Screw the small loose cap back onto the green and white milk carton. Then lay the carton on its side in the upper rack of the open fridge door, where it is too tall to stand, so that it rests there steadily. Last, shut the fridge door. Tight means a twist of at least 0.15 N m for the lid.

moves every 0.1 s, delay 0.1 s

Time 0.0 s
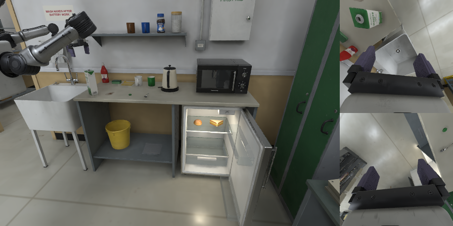C525 R347541572498600509555494583094e392496499 L278545640512599499423509437094e208519594

hold
B500496503
B500485512
B500470523
B499455534
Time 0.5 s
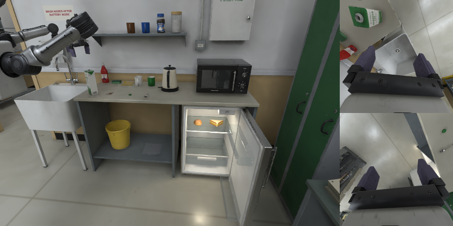C525 R349542574498600509553494585094e397496503 L278545640512599499425508435094e210519592

B498445543
B497438548
B495437549
B492439547
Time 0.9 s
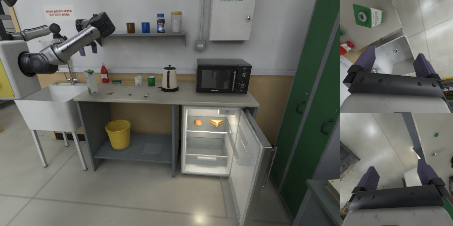C525 R361541583497600508541494591094e417496518 L282545639512599501434509426094e220519582

B491447542
B492457535
B494472524
B496487512
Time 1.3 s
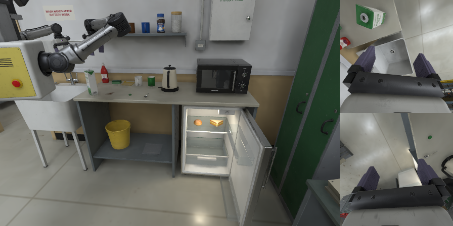C525 R370541589496600508532494595094e432496530 L286545636512599502442509419094e229519573

hold
hold
hold
hold
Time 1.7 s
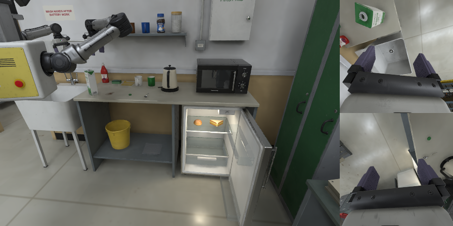C525 R369541589496600508532494595094e432496530 L285545636512599502442509419094e229519573

hold
hold
hold
hold
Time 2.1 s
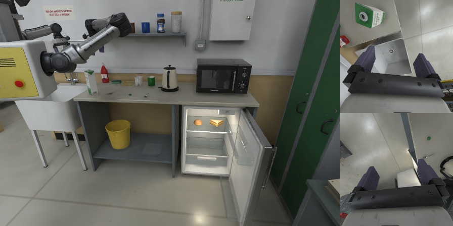C525 R369541589496600508532494595094e432496530 L285545636512599502442509419094e230519573

Re495489495
Re490479491
Re487475489
Re486476489
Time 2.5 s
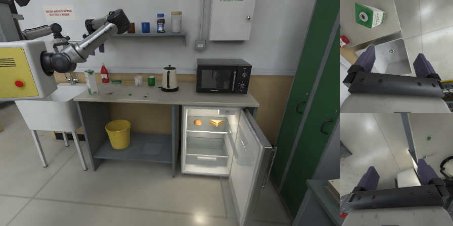C525 R369541589496600508532494595094e429490527 L285545636512599502442509419094e230519573

R503500499e491483489
R508500497500499500500e500496491
R518501494500497500500
R529501491500495499500
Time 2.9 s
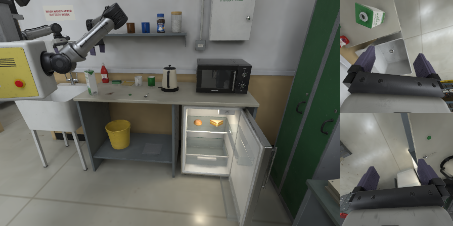C525 R373541588496600508530494595094e429488523 L285545636512599502442509419094e230519573

R540502489500493499500
R549503487500492499500
R553505487500491499500
R552507488500490499500e522545476
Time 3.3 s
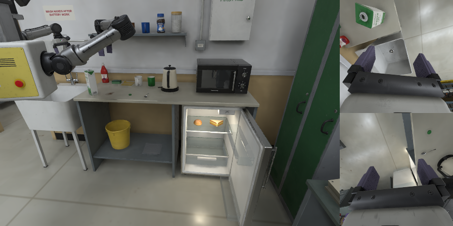C525 R392543583495600508519493598094e442506513 L285545636512599502442509419094e230519573

R551510491499489498500e513526472
R553513493499488498500e506512470
R553518498499487498500
R550524504500487498500
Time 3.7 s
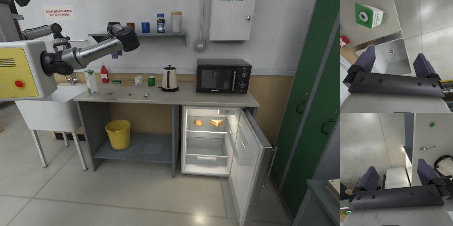C525 R412548580495600507502494600094e446514503 L285546636512599502442509419094e230519573

R544530512500486497500
R535536520499486497500
R525540527499486498500
R514543532499487498500
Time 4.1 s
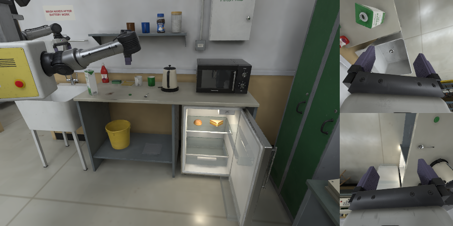C525 R427562588497600505482495598094e447521506 L285545636512599502442509419094e230519573

R506543535499488498500
R498542537499490498500
R494541538500491499500
R490541538500492499500e490561541
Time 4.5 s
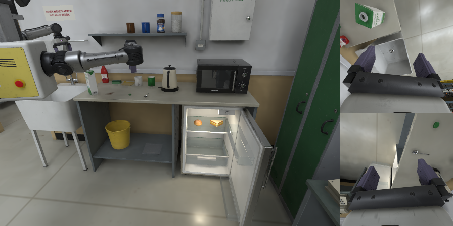C525 R427579602498600503468496594094e447542522 L285545636512599502442509419094e230519573

R487540539500492499500e484555542
R485538540500492499500
R484538539499493499500
R483538538499494498500
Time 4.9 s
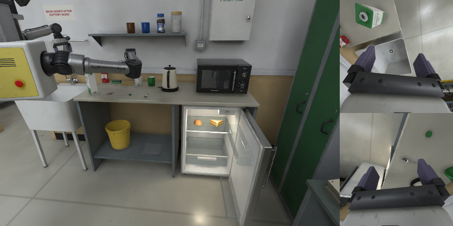C525 R421594618498600502457497590094e440562538 L285545636512599502442509419094e230519573

R482538538500494498500
R481537539500494499500
R481537538500494499500
R481538537500494499500
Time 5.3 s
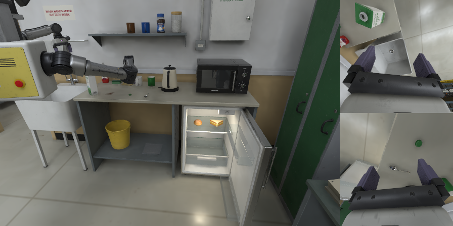C525 R413609633499600501449499586094e427573553 L285545636512599502442509419094e230519573

R482538535500494499500
R484536533500495499500
R487532527500496499500
R492529517
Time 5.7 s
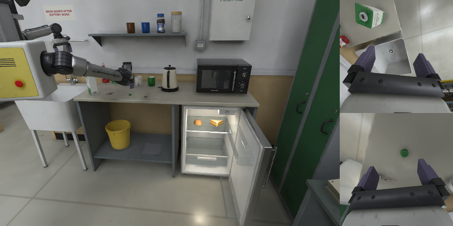C525 R406624646500600500443500582094e414578565 L285545636512599502442509419094e230519573

R496524508500499500500
R500518503
R500510501
R501505500
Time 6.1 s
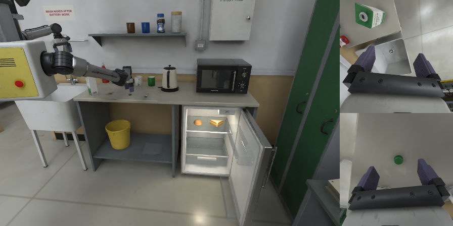C525 R405631649500600500442500581094e410580567 L285545636512599502442509419094e230519573

hold
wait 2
R500500500500500500493
R500503501
R500505501500500500487
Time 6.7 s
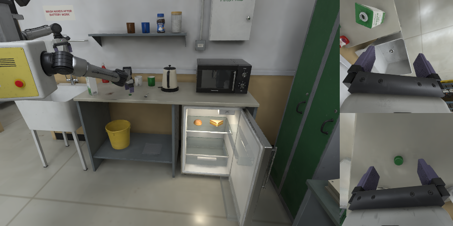C525 R405632649500600500442500582094e409580567 L285545636512599502442509419094e230519573

R499506501
R499505501500500500493
R500506501
R500505502500500500494
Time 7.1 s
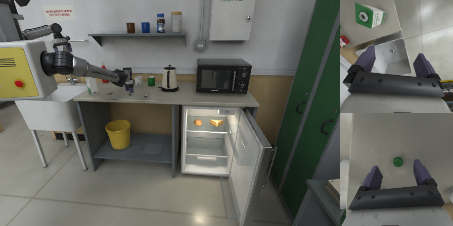C525 R405635649500600500442500582074e408581568 L285545636512599502442509419094e230519573

R500506501
R500505501501500500493
R500506501
R500505501500500500494
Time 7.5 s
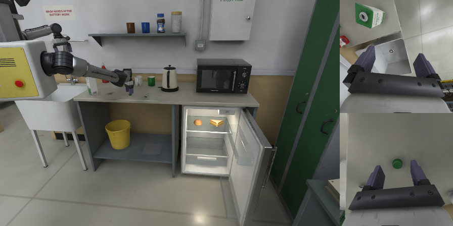C525 R405637650500600500442500582061e407581568 L285545636512599502442509419094e230519573

R500505501
R500505501
R500506501
R500506500
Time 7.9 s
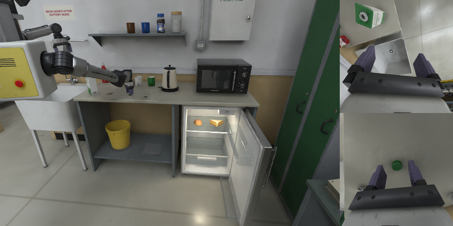C525 R405639650500600500442500582055e406582569 L285545636512599502442509419094e230519573

R500506500
R500506500
R500506500
R500505500
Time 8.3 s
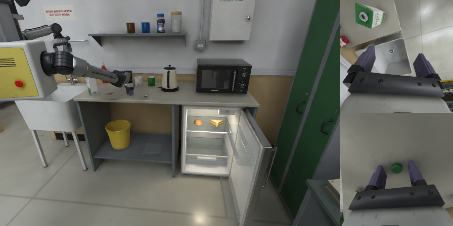C525 R405641650500600500442500581055e405582569 L285545636512599502442509419094e230519573

R500505500
R500506500
R500506500
R500500500
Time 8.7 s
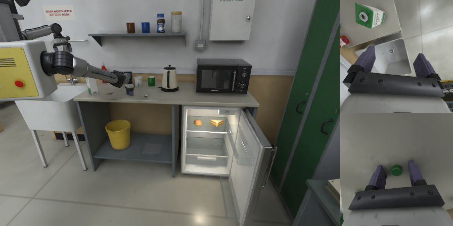C525 R405643650500600500442500582055e404583570 L285545636512599502442509419094e230519573

hold
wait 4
R500499501500500500495
hold
hold
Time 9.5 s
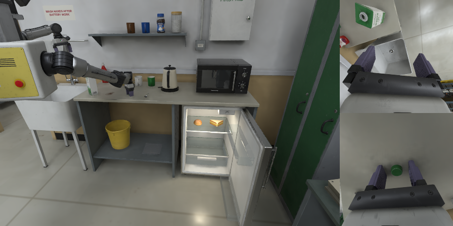C525 R405642650500600500442500582053e404583570 L285545636512599502442509419094e230519573

R500500500500499500495
hold
R500500500500500500495
hold
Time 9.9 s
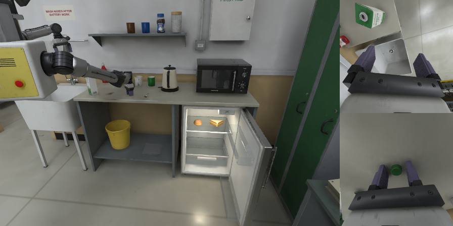C525 R405642650500600500441500581041e404583570 L285545636512599502442509419094e230519573

R500500500500500500495
hold
R500500500500500500495
hold
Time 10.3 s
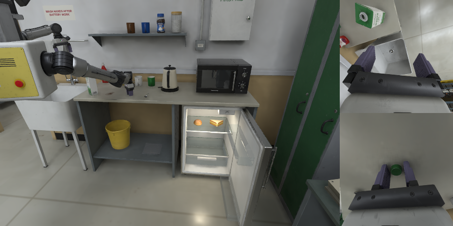C525 R405642650500600500442500581031e404582570 L285545636512599502442509419094e230519573

R500500500500500500495
hold
R500500500500500500495
hold
R500500500500500500495
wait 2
R500494499 L500502500501504500500
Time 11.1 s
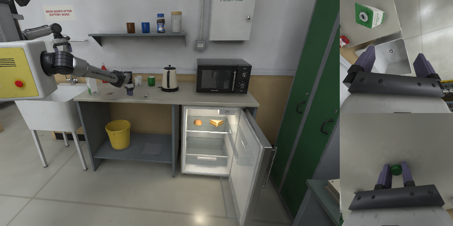C525 R405642650500600500442500581027e404582570 L285545636512599502442509419094e230519573

R499487498 L501504501502508500500
R499476497 L502508501503516500500
R499466495500500500500 L503512501504523499500
R499455494 L503515502506530499500
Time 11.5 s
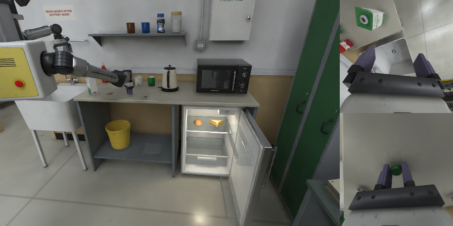C525 R405636649500600500442500581027e409580568 L285548636513599503430511430094e229521573

R498449493 L503517502507533499500
R497446494 L504517502508535499500
R498445494 L504518503509535499500e494511502
R498445493 L504517503510535499500e491511500
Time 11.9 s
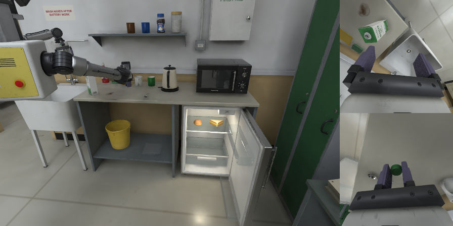C525 R404612646500600501442500581027e416573566 L287555637517598507404518477094e226527574

R497446493 L504518503511535499500e490512500
R493447494500499500500 L504517503512535499500
R486449496500497500500e504474506 L504518503512534500500
R474456500500492500500e500468511 L504517503513533500500
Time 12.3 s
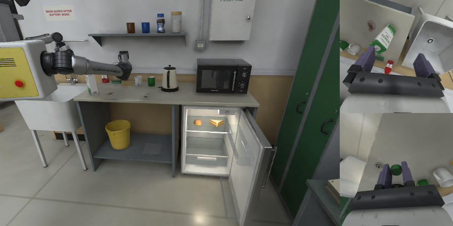C525 R402593644500600501441499581027e419564566 L289562638522597513404519522094e222532574

R463467505499489500500e494467514 L504517503514533500500
R453480508499486500500e485478518 L504516503515533500500
R448489510500485500500e479485521 L503517503516533500500
R447494511500484501500e476488521 L504516503517532501500
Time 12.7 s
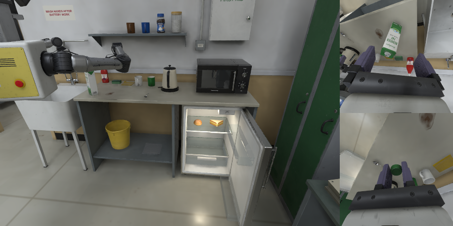C525 R386581646501600500429500570027e414554573 L290569639529593520425509566094e218538574

R447495512500484501500 L505517502518532502500
R448495512500484500500 L505516503520531502500
R447495512500483500500 L504517503520530502500
R447495511500483500500 L503516503521529503500
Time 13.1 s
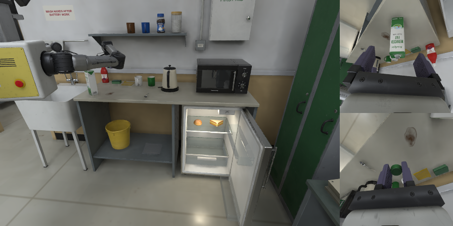C525 R364579650500600500414500552027e401551582 L292575641538588529462486591094e214545572

R447495512501484500500 L504516503522529504500e489512496
R447495512501484500500 L505516503523528504500
R447495512500484500500 L504515503524527505500
R447494511500484500500 L504516503525526505500
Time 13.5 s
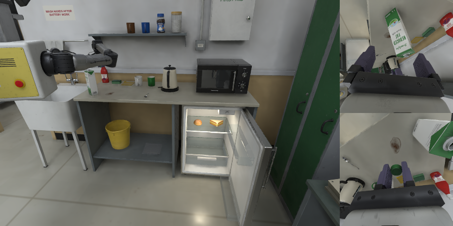C525 R343577655500600500405500530027e384549590 L294582642547580538501456590094e210551571

R448495511500484500500 L504515503525525506500
R453495510501485500500 L504516503526524507500
R459497509501488500500 L504515503528523507500
R471497506500491500500 L504516503528522507500
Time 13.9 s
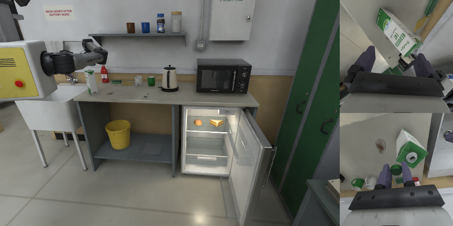C525 R322575659500600500400500509027e366545593 L295588643555569548535429562094e207558569

R481498504500494500500 L504515503529520508500
R492499502 L504514503530519508500
L504514502530518509500
L504514503531516510500
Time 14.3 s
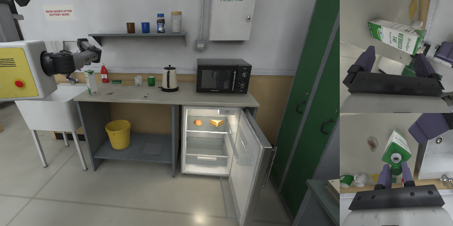C525 R315574661500600501400500502027e360543594 L297594644563554556555418516094e205563567

L504514503532514510500
L504515503532513510500
L503515502532512510500
L503514502533510511500
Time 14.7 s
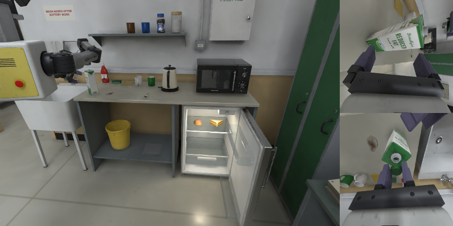C525 R316574661500600501400500502027e360543594 L299601646569534564566435464094e205572564

L503514502533508511500
L504513502534506511500
L504513503534505511500
L502512502531503510500
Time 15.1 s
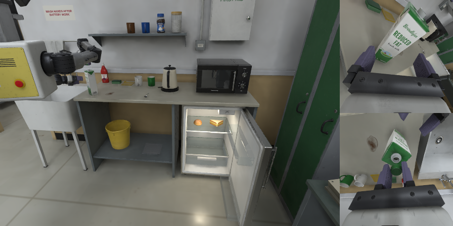C525 R316574661500600501400500502027e360543594 L300606647572514568569471434094e210589558

L502510502527502508500
L501508501519501506500
L501505500512501504500
L500502501
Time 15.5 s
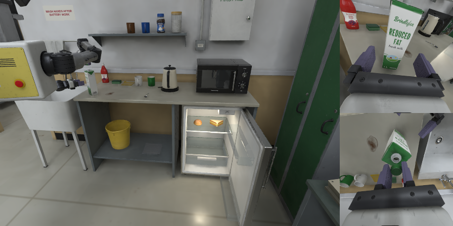C525 R316574661500600501400500502027e360543594 L301610647573502569569497428094e216600552

L500501501502500500500
hold
hold
R500502501499498500500 L505499504
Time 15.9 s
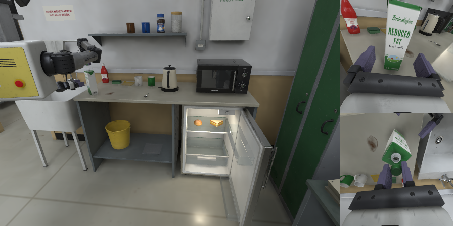C525 R316574661500600501400500502027e360543594 L301610647573500569569500427094e217601552

R500503502499496500500 L511499509500501500500
R501503502500496500500 L518499516
R501502501500497500500 L522500520500501500500
R501502500 L522500520
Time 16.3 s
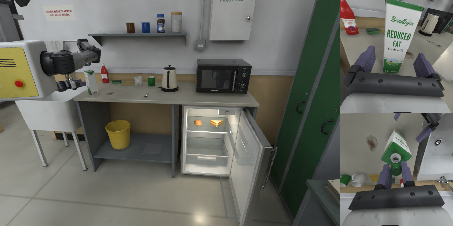C525 R316575661500600500400500498027e360544594 L306610652573500568568500427094e225598556

R500501500 L519500518
L513500513499500500500
L509500508
hold
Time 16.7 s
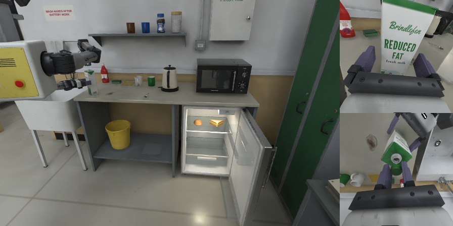C525 R316576661500600500400500497027e359544594 L313610659574500567567500426094e235594560

L501500501
hold
L500500500500500500460
L500500500500500500460
L500500500500500500460
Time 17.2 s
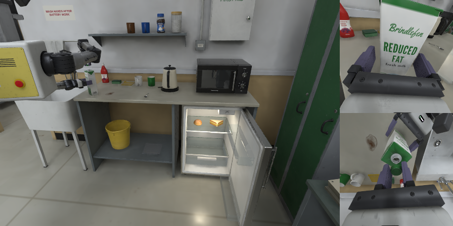C525 R316576661500600500400500497027e359544594 L314610659574500568568500426094e235594561

hold
L500500500500500500460
L500500500500500500460
L500500500500500500460
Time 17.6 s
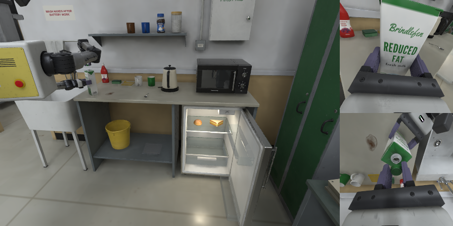C525 R316576661500600500400500497027e359544594 L314610659574500568568500426067e235594561

L500500500500500500490
L500500500500500500490
L500500500500500500490
hold
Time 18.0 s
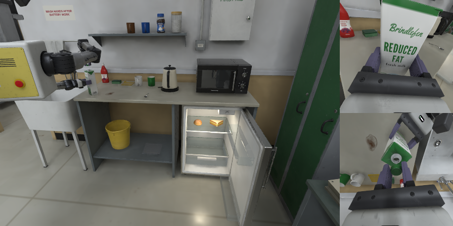C525 R316576661500600500400500497027e359544594 L314610659574500568568500426067e235594560

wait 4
R500501500
R500504500
R500506500
R500506500
R500506500
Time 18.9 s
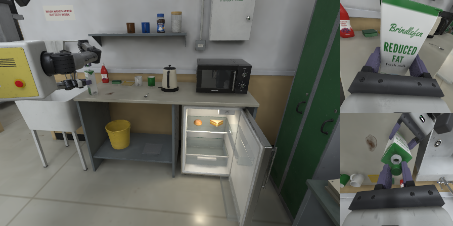C525 R316577661500600500400500497027e360545594 L314610659574500568568500426067e235594560

R500506500
R500506500
R500506500
R500506500
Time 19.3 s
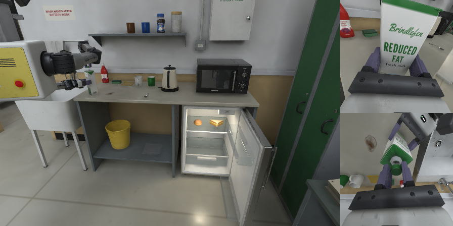C525 R316580661500600500400500497027e360546594 L314610659574500568568500426067e235594560

R500506500
R500506500
R500506500
R500506500
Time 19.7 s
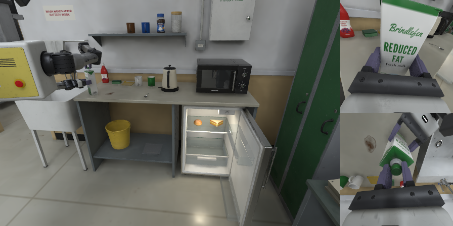C525 R316583661500600500400500497027e360547594 L314610659574500568568500426067e235594560

R500506500
R500506500
R500506500
R500506500
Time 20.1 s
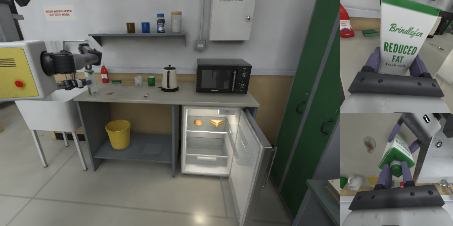C525 R316585661500600500400500497027e360549594 L314610659574500568568500426067e235594560

R500506500
R500500500
hold
hold
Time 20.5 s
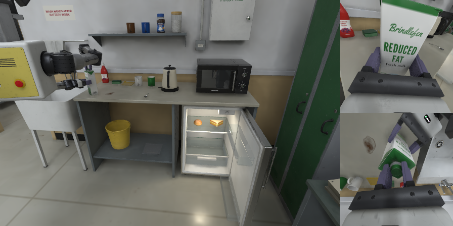C525 R316585661500600500400500497027e361549594 L314610659574500568568500426067e235594561

hold
hold
hold
R500500500500503500500
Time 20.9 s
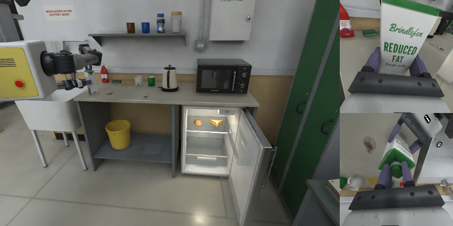C525 R316585661500600500400500497027e361549594 L314610659574500568568500426067e235594561

R500501500500518500500
R500501500500536500500
R500502500500546500500
R500502500500547500500
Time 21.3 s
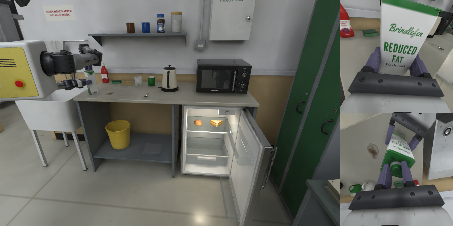C525 R316585661500600500407500537027e361549594 L314610659574500568568500426067e235594561

R500502500500547500500
R500502500500548500500
R500502500500548500500
R500502500500548500500
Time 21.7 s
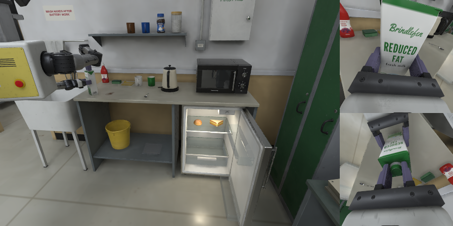C525 R316585661500600500451500587027e360550594 L314610659574500568568500426067e235594561

R500502500500548500500
R500502500500548500500
R500502500500548500500
R500502500500547500500
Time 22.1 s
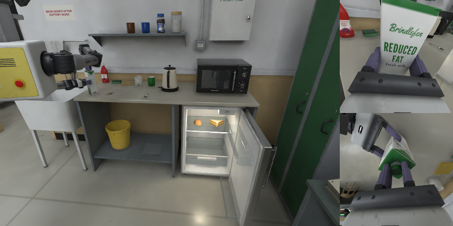C525 R316586661500600500516500599027e360551594 L314610659574500568568500426067e235594561

R500502500500547500500
R500501500500548500500
R500502500500548500500
R500502500500548500500
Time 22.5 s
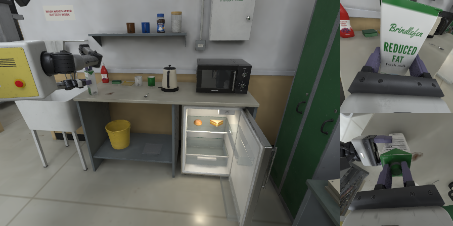C525 R316586661500600500574500567027e360552593 L314610659574500568568500426067e235594561

R500502500500548500500
R500502500500548500500
R500502500500547500500
R500501500500547500500
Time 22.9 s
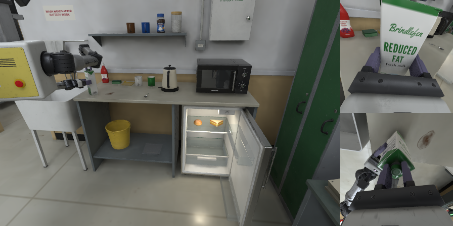C525 R316586661500600500600500506027e359553593 L314610659574500568568500426067e235594561

R500502500500548501500
R500502500500548501500
R500502500500548500500
R499502500500548500500
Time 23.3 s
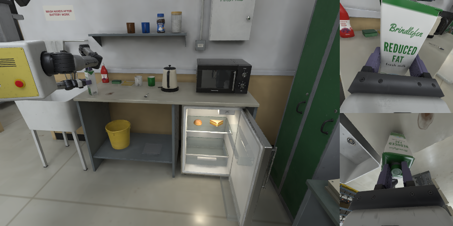C525 R316586661500600500582500442027e359554593 L314610659574500567567500426067e235594561

R500502500500548501500
R500502500500548501500
R499502500500547500500
R499502500500548500500
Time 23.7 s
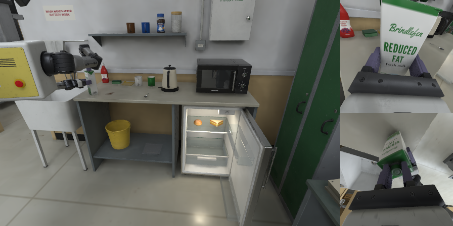C525 R316586661500600500520500402027e358555593 L313610659574500567567500426067e235594561

R500502500500548500500
R500502500500548500500
R500502500500547500500
R500502500500534500500
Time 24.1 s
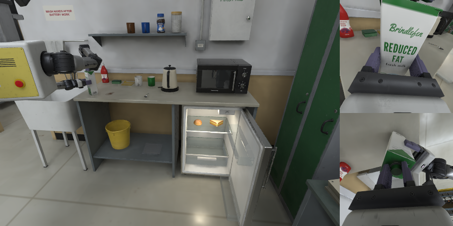C525 R316586661500600500463500407027e357557593 L313610659574500567567500426067e235594561

hold
hold
R500501500500501500500
hold
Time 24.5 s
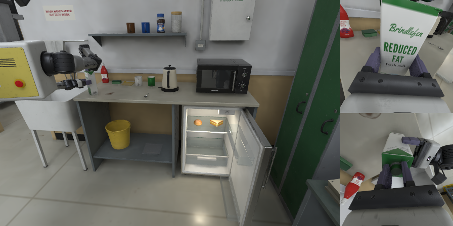C525 R316586661500600500451500413027e357557593 L314610659574500567567500426067e235594561

R500501500500501500525
hold
hold
hold
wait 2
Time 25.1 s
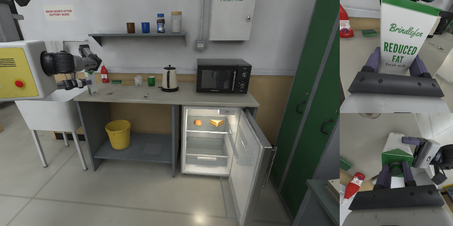C525 R316586661500600500450500413039e357557593 L314610659574500567567500426067e235594561

R500500500
hold
hold
R500497500
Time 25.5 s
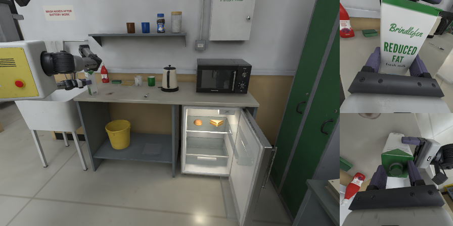C525 R316587661500600500450500413052e357557593 L314610659574500568568500426067e235594561

R500492500
R502483498500498500500
R504477495500496500500
R508477491500492500500 L498498498
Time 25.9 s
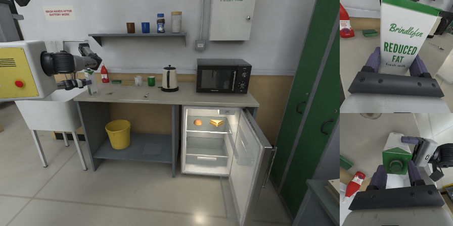C525 R317579660500600500453500412052e358555593 L314610659574500568568500426067e235594561

R511483486500488500500 L496495496
R513490483500486500500e529500497 L491489492
R514495483500485500500e532498496 L487482489500500500500
R514496484500485500500e531495496 L484479483496500500500
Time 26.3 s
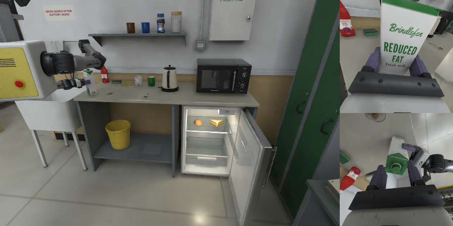C525 R322576654500600501469501405052e369554592 L310607656573502568568499427067e228594560

R514497484500485500500e530494495 L485482477491499500500
R514499484499485500500e529495493 L489492474486499500500
R514500484500485500500e527494494 L495501476483499500500
R513502486501485500500e527492493 L499506478481498501500
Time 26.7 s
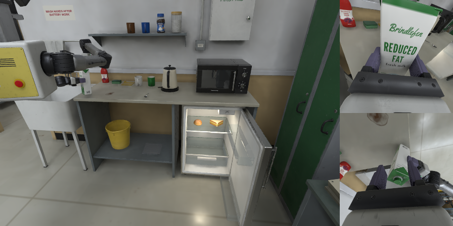C525 R327575647500600501490501400052e381552590 L305605645572517567569486429067e212586561

R512505488502485500500e526493492 L500507480481497501500
R510510489502485500500e521498493 L499508479481496501500
R509514490503486500500 L499508479482496501500
R508516491503486500500 L498507479482495502500
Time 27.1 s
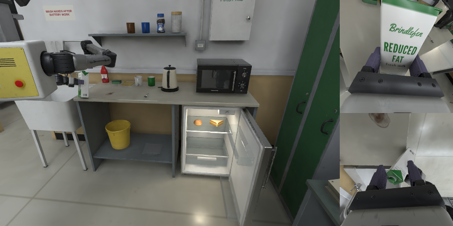C525 R332579642500600504511504401052e390551587 L305608636568536564573470439067e206576563

R508517491504486500497 L498511477480495502500
R508517491504486500500 L498511476481494502500
R508516492504486500500 L499506478482493502500
R507516493504485500500 L499506480482492503500
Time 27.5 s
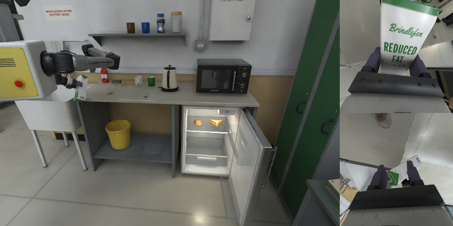C525 R335586639498600510531510405049e397555583 L304614626561555557579458456067e205569565

R508517492504485499500 L499506480483492503500
R508517491504486499500 L499507478483491503500
R508517491504486500500 L499506478483491503500
R507516492504486500500 L499506478483490504500
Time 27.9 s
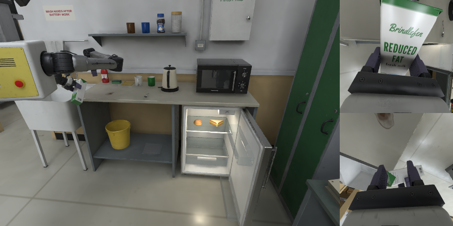C525 R338593635496599516552515416049e404558579 L303618616550573546587454480067e206565567

R507516492504486500497 L498506478484490504500
R507516492504486500500 L498506478484489504500
R508517491504486500500 L498506478484489505500
R507517491504485500500 L499506478485488506500
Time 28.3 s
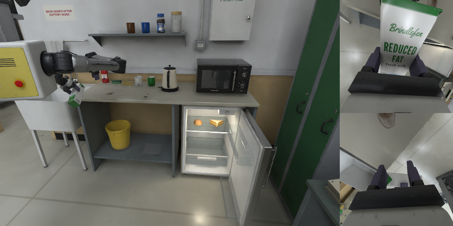C525 R341599631493598520566519427046e410561575 L302622608539585536591458501067e208565568

R508516492504486500500 L499505478486488506500
R507516492504486500500 L498505478486488506500
R508517491504486500500 L498506478486487506500
R507517491504486500500 L498506478487487507500
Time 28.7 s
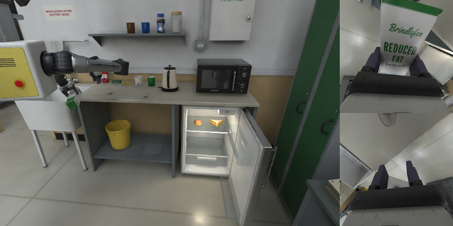C525 R344606628489597523579523444046e415564570 L301625598525594524592470524067e212565569

R507516491504486500497 L499506477487487508500
R507516492505486500500 L498505477488487508500
R507516492505486500500 L498505478488487508500
R507515492504487499500 L498505480489487508500
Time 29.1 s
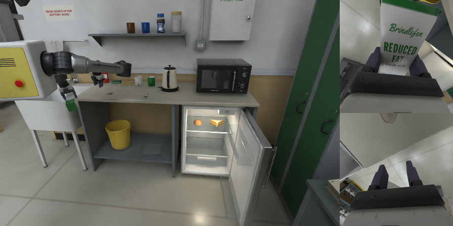C525 R347613624484595527589526462044e421566564 L300629588510599510588486545067e216567570

R506513493503488499500 L499504482491489508500
R505510495502491500500 L499502487494492506500
R503506497501494501500 L499500492495495503500
R501503499501497500500 L500499496497497501500
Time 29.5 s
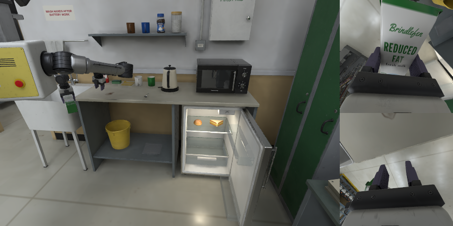C525 R349617622481594528593527475043e423566561 L299631582500600501583499556067e220568570

hold
hold
hold
hold
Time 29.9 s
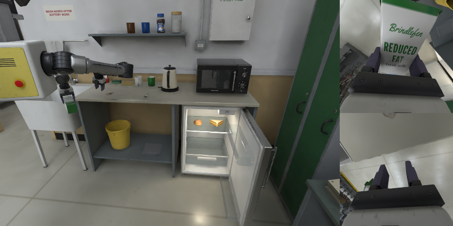C525 R349618622481594528594526476043e423566561 L299631582500600500582500557067e220568570

B500497499
B498492497
B496487494
B495483492
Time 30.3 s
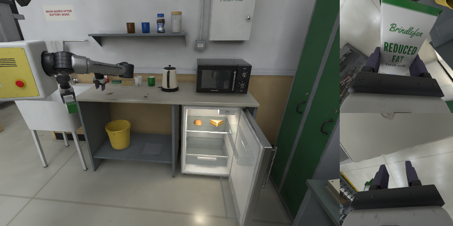C525 R354618621481594528593526475043e427566560 L304631581500600500583500556067e223568571

B495479491
R500499501 B494474489
B492470487
B491465485
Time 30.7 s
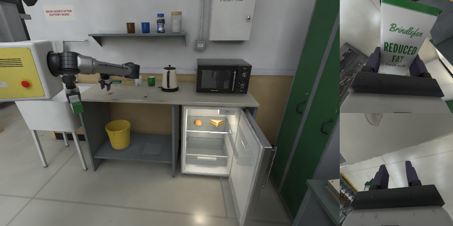C525 R367617619482594529593526473043e439566555 L316631581500600500584500554067e236568572

B491461484
B491456482
B490453481
B490449479
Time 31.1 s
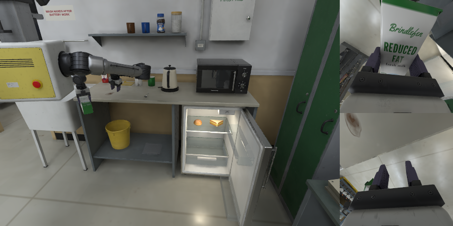C525 R392617614483594530591526468043e461566546 L339631578500600500587500550067e259568574

B490445477
B490441476
B490437475
B492434474
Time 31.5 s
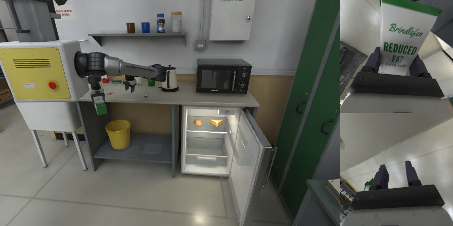C525 R425617606485594531589526462043e489566534 L369631574500600500590500544067e289568575

B493431472
B493429471
B494427471
B496425471
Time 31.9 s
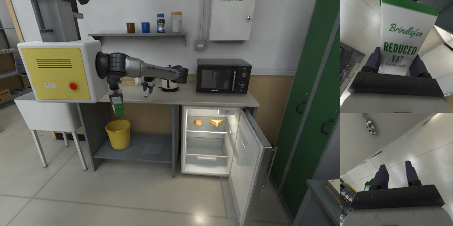C525 R464618596488594532585526455043e522566520 L406631569500600500593500536067e327568577

B498423470
B499421469
B501420469
B503420469
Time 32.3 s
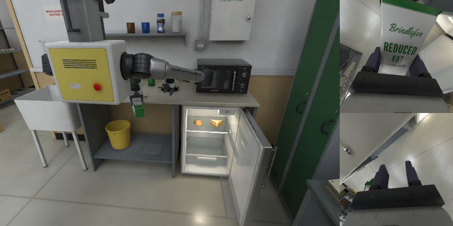C525 R506617585491594533581526448043e558566504 L447631563500600500596500528067e368568578

B505420468
B506420468
B508421469
B510422470
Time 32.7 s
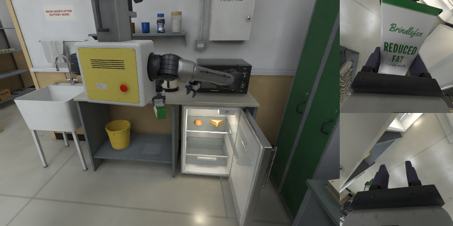C525 R549617573494594533576526441043e593566487 L488631556500600500598500519067e411568578

B511424470
B512426470
L500498499499500500500 B514428471
B515431472
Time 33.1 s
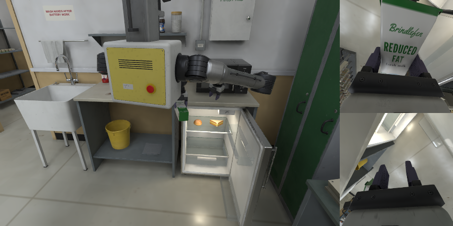C525 R589618560496594534571526434043e625566471 L526631549500600500599500511067e451568577

B516433473
B516436473
B516440475
B517444476
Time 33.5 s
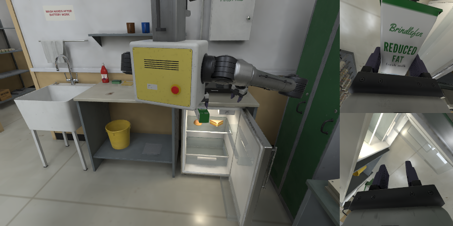C525 R623617548499594534566526429043e653566457 L560631542500600500600500503067e487569575

B517447478
L499497502 B516451479
B516455480
B516459482
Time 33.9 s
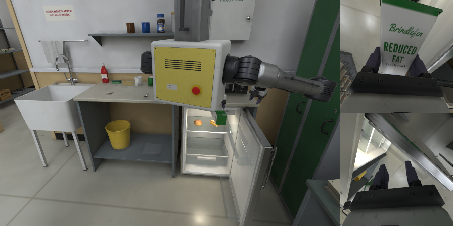C525 R650617538501594534561526425043e674566445 L587631536500600500600500497067e516569574

B514463484
B513467486
B512472487
B510476489
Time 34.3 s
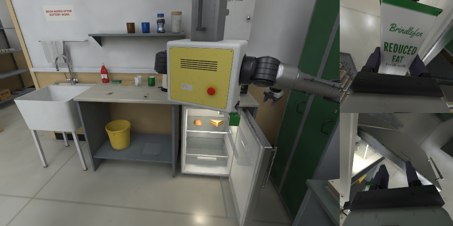C525 R670617531503594534558526423043e688566437 L607631531500600500600500493067e536569572

B508480491
B507485493
B505489495
B503494497
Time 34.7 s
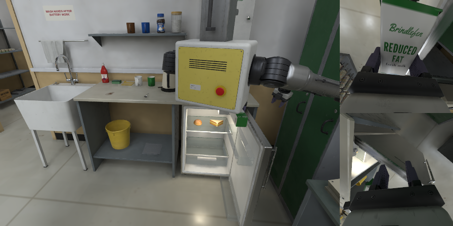C525 R678617528503594534556526422043e695566433 L614631529500600500600500491067e545568572

hold
hold
hold
hold
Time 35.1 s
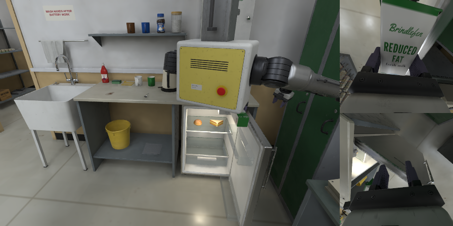C525 R678618528503594534556526421043e695566433 L614631529500600500600500491067e546569572

hold
hold
hold
R500501500500498500500 L502502500
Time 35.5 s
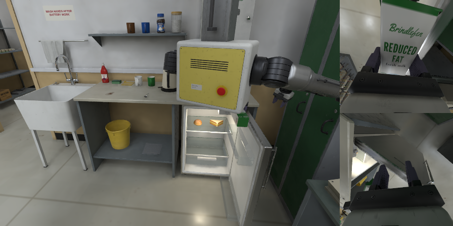C525 R678617528503594534556526421043e695566433 L614631529500600500600500491067e546569572

R500502501501496499496 L505508499
R500505501502492498500 L509519498500501500500
R499507501503488497495 L512528497
R498509501503484497500 L515537496500502500500
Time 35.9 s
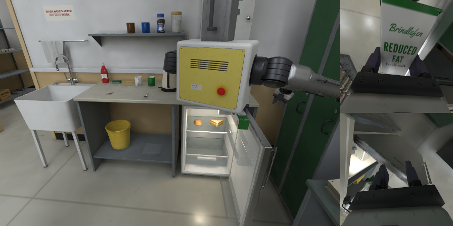C525 R678619528502593536565527429038e695567432 L617639529500600500599500490067e549573569

R498509502504482497495 L516542495
R498510502504481497500 L516545496
R498510502504481496496 L514545497
R498510502504481496500 L511546498
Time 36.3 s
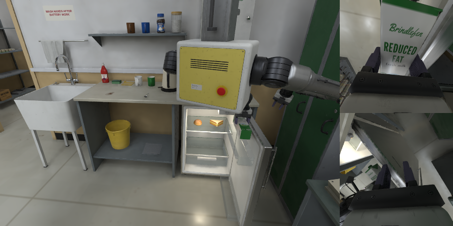C525 R677623529496591541582526449029e695568431 L624658527500600500599500489067e554584560

R497510502504481496497 L508544499
R498510502504482496500 L505538499e507518481
R498510502504482497497 L503530500e506514484
R498510502504481497500 L503524501e504512486
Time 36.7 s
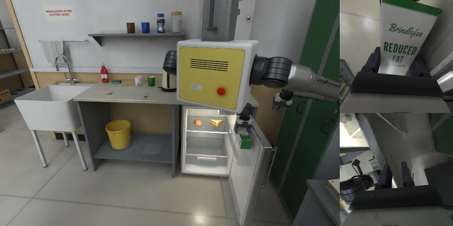C525 R676628529490589544594524474023e695569430 L626675527500600500599500489067e557592551

R498510502504481496496 L502521501e503512488
R497510501504481496500 L501518500e503510489
R497510501504481497497 L500514500e502508492
R498510502504481497500 L500509500e502506494
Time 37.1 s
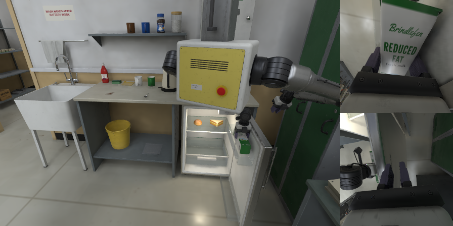C525 R674632530482587545598520502016e694570431 L626683527500600500599500489067e558597546

R498510501504482496496 L501505500e501503496
R498509501504482496500 L501501501e501501498
R498510501504481496500 L500499500499501500500e501500501
R498510502504481496500 Le500500502
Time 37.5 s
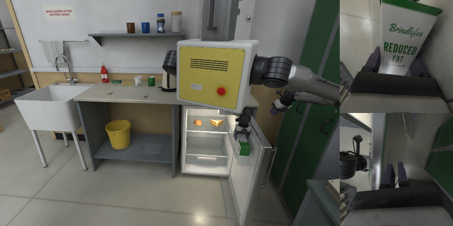C525 R673636530474586544595514528012e694572432 L626686527500600500599500488067e559598545

R497510502504481496497
R498510501504481497497
R498511500504481497497
R498512501504481496500
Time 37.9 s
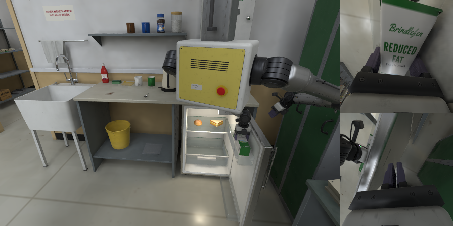C525 R672641530466585540582506556000e693575434 L626685527500600500599500488067e558598545

R496516501504482496500
R494530502503486497500
R491544502502490498500
R489549501e489522514
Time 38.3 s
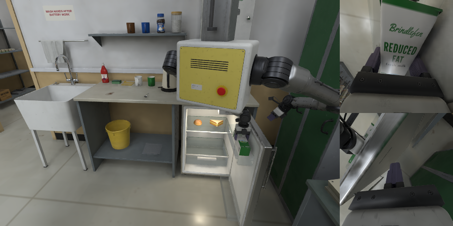C525 R670652531462585537571501570000e690581439 L626685527500600500599500488067e558598545

R490542501
R494530501
R496519501
R499509500
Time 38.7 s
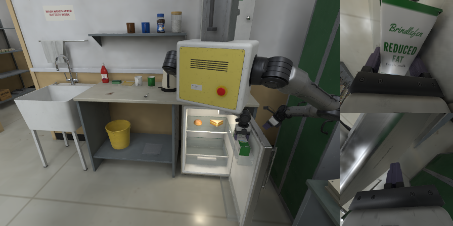C525 R667666531462585537571501571000e686587443 L626685527500600500599500488067e558598545

R500503500
hold
hold
hold
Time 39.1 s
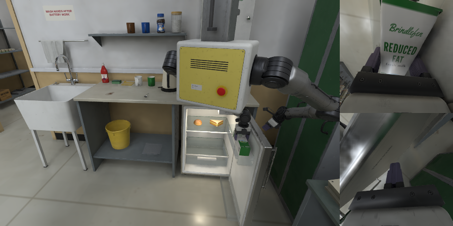C525 R667667531462585537571500571000e686588443 L626685527500600500599500488067e558598545

hold
R500499501
hold
hold
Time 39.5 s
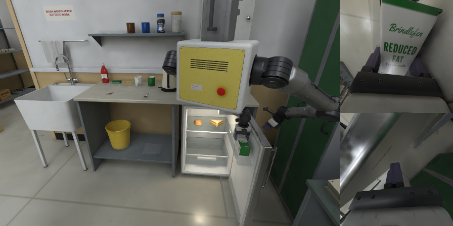C525 R666666531462585537571500571000e686588443 L626685527500600500599500488067e558598545

hold
L500498501
L499500501
L498502501
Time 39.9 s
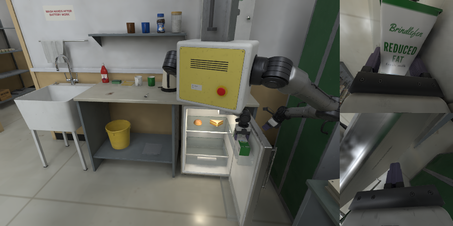C525 R666666531462585537571500571000e686588443 L626686527500600500599500488067e558598545

L498503500
L499503500
L500502500
L500502501
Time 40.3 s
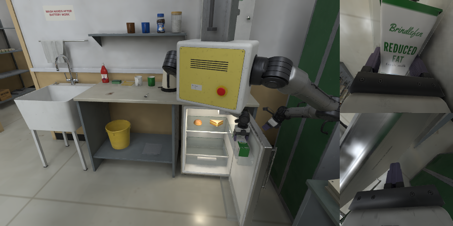C525 R666666531462585537571500571000e686588443 L625688527500600500599500488067e558599544

L501503501
L501503500
L501503499
L500503500500499500500
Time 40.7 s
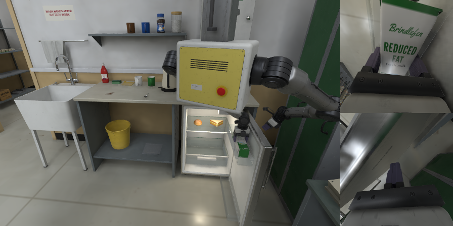C525 R666666531462585537571500571000e686588443 L625691527500600500599500488067e558600543

L500503500
L500503500
L501503500
L501503501
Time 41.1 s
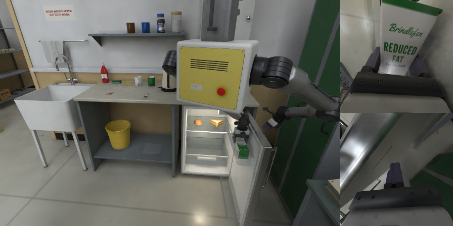C525 R666666531462585537571500571000e686588443 L625693527499600500599501489067e558601541

L501502501
L501497500500500500500
L501497500
L501497501499500499500
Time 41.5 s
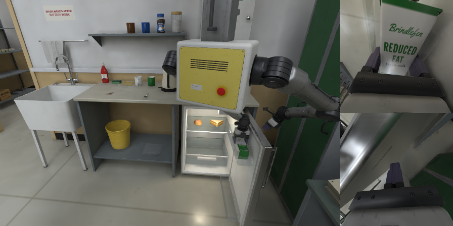C525 R666666531462585537571500571000e686588443 L625692526499600500599501488067e559601541

L500498501
hold
hold
L500498501500500500510
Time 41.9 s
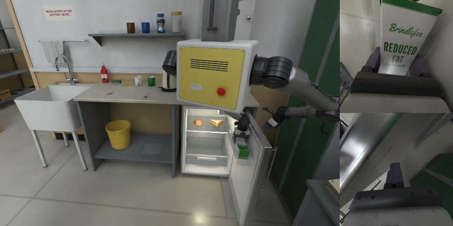C525 R666666531462585537571500571000e686588443 L625693527500600500599500489067e559602541

L500500501500500499505
hold
hold
hold
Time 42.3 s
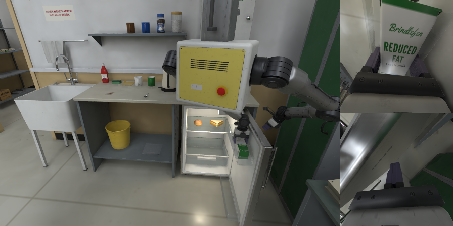C525 R667666531462585537571500571000e686588443 L625692527500600500599500489072e558601541

hold
hold
L500497499
L500492499
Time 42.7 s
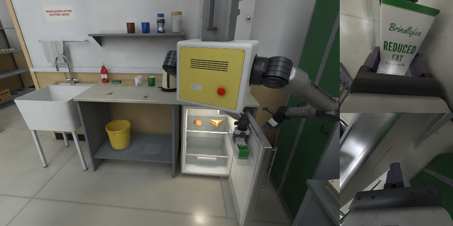C525 R667666531462585537571500571000e686588443 L625692527500600500599500489072e558601541

L500481500
L498470501
L495460502
L492453502
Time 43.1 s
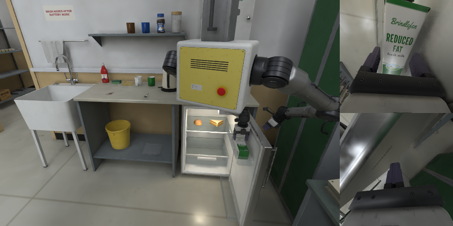C525 R667666531462585537571500571000e686588443 L624681527501600500599499489072e555596549

L490449502e490473531
L489449501e491471529
L489452502
L490457501
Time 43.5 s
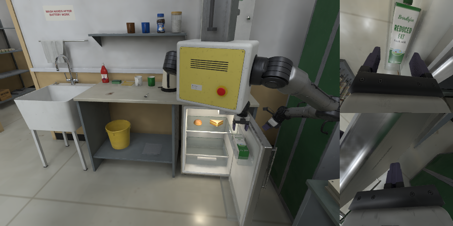C525 R667666532462585537571500571000e686588443 L620660528501600500599499489072e551585561

L492467501
L495478500
L497489500
hold
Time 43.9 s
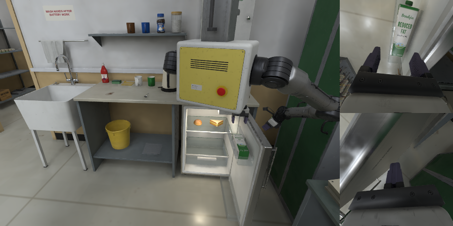C525 R667666532462585537571500571000e686588443 L618650528501600500599499489072e549580565

L500500500
hold
hold
R498500500 L497499502
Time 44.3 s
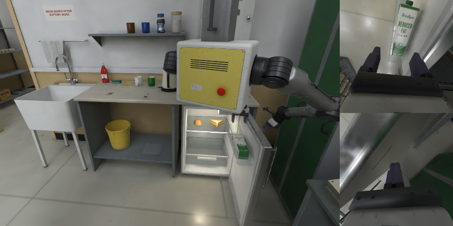C525 R667666531462585537571500571000e686588443 L618650528500600500599500489072e549580565

R494500501 L492498505501500499503
R487500502 L484495512502500498500
R479500503501500500500 L474492520503500497506
R471501502501501500500 L465489527504499496500
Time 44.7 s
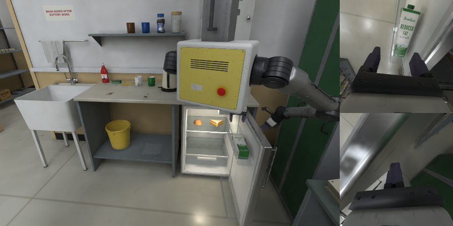C525 R662666532462585537571500571000e686588443 L612648532503600502599497489072e542578570

R462501500502502501500 L458488532505499495508
R455500498502504502500 L455487534505499494500
R442500498502504503500 L453487534505499494503
R438501499502504504500 L450488533505499495500e444481516
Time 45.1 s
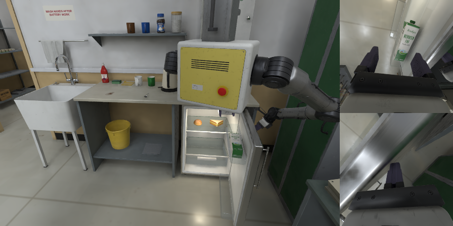C525 R647666533464583542575499566000e684591443 L595643546511599510599490490083e521573579

R440501501502504504500 L452488532505499495503
R447500508502505503500 L455486534505499495500
R450499514503505502500 L456486535505500495503
R449500518503504502500 L455486535505500494500
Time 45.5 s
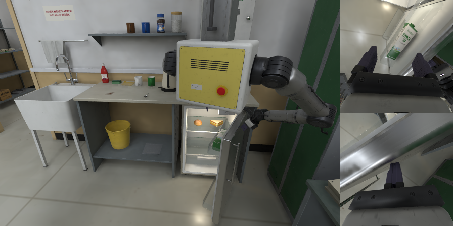C525 R625666535464581547579500561000e677600446 L576637559519597517598483490089e496565582

R447501521502504502500 L453487533505499494503
R448501525502504502500e469526524 L452487534506499494500
R451501528502504502500e467523526 L454486535506499495500
R456500532503504502500e465520528 L458487532505499495500
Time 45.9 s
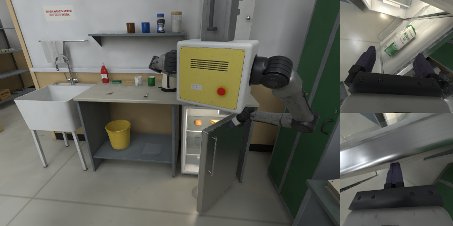C525 R605666545465578552583500556000e665610455 L557632573526593525596476489092e470558577

R459500534503505502500e463518529 L462488528504499495500
R461500537502505502500 L470491522503499496500
R463500540502505501500 L479494515503499498500
R466500543503504501500 L490497508502500499500
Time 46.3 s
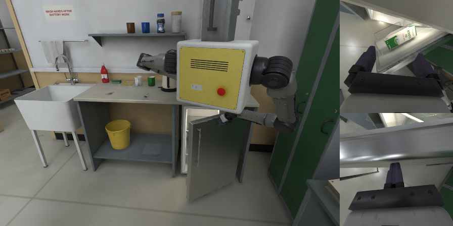C525 R589666559468576557587500549000e649617466 L544628582531590530595471489092e455554570

R469500545503504502500 L496499503
R473500546503504502500 L499500501
R478500547502504501500
R483499542502503500500
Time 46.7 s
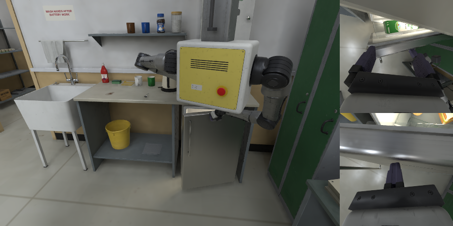C525 R578666577469573561590500544000e633617480 L543627583532590530595471488092e453553569

R488499535502503500500
R493500526
R496501520501502500500
R498500516
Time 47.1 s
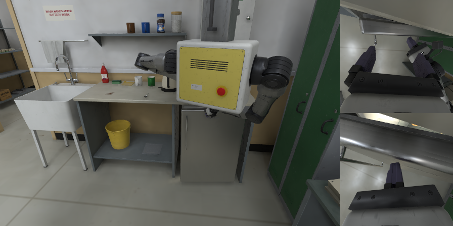C525 R574666589471572564591500541000e623613489 L543627583532590530595471488092e453553569

R498499514501501500500
R498499511
R498500507
R499500504
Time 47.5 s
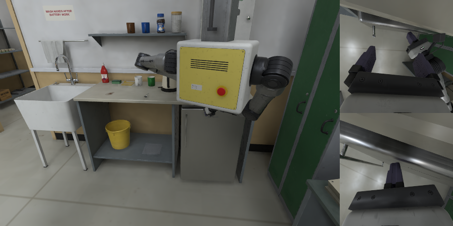C525 R573666593472571564591500541000e620611493 L543627583532590530595471488092e454553569

hold
hold
hold
hold
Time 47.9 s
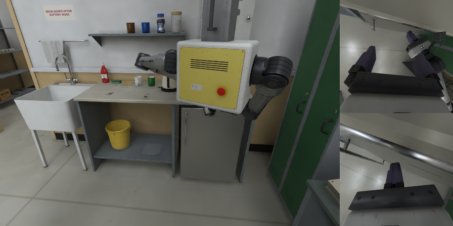C525 R573666594472571564591500541000e619610493 L543627583532590530595471488092e454553569

R500501499
hold
R500501499
hold
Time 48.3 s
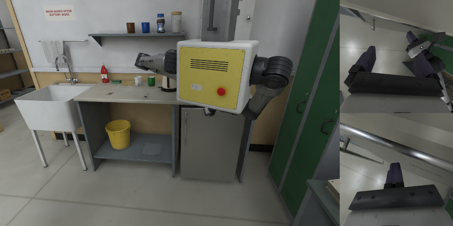C525 R573666593472571564591499541000e619611493 L543627583532590530595471488092e454553569

hold
R500500499500501501507
R501499495
R502499489500500500514
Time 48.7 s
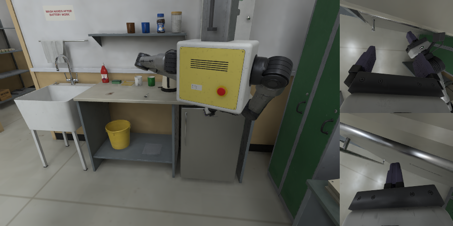C525 R573666592472571565592500540002e620611492 L543627583532590530595471488092e453553569

R504498479
R506495470499500500532e525512476
R509490462497500500500
R512486458495500501540
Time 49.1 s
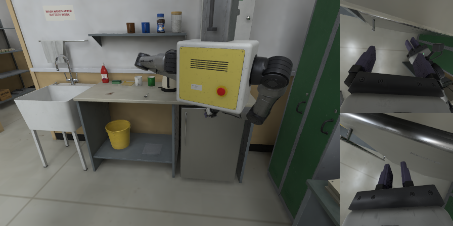C525 R575664582472572563592500540032e629616483 L543627583532590530595471488092e453553569

R514482458494500501534
R514480460492500501540
R513479465492499501537
R512482470493499501535
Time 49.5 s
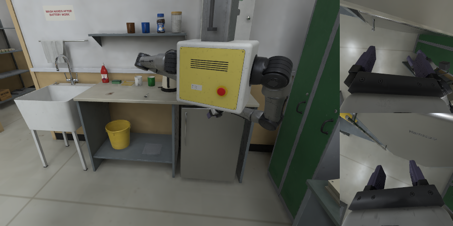C525 R581656565471577556592505540068e642617473 L543627583532590530595471488092e453553569

R509487478495500501500
R505492486496500501500
R501496494
hold
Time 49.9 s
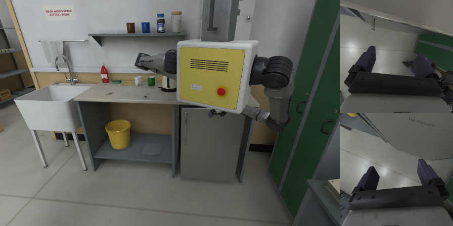C525 R584652559470580552591509540094e647617469 L543627583532590530595471488092e453553569

hold
hold
hold
hold
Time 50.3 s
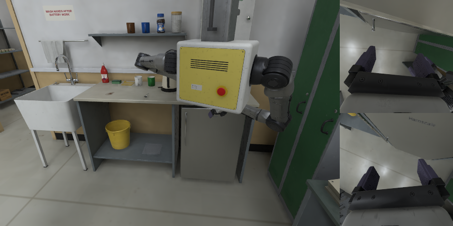C525 R584652559470580552591509540094e647617469 L543627583532590530595471488092e453553569

hold
hold
hold
hold
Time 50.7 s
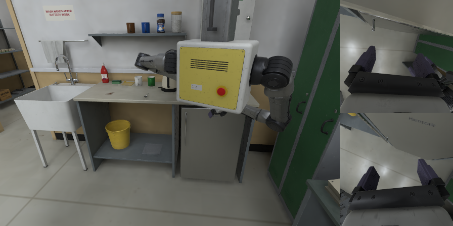C525 R584652559470580552591509540094e647617469 L543627583532590530595471488092e454553569

done
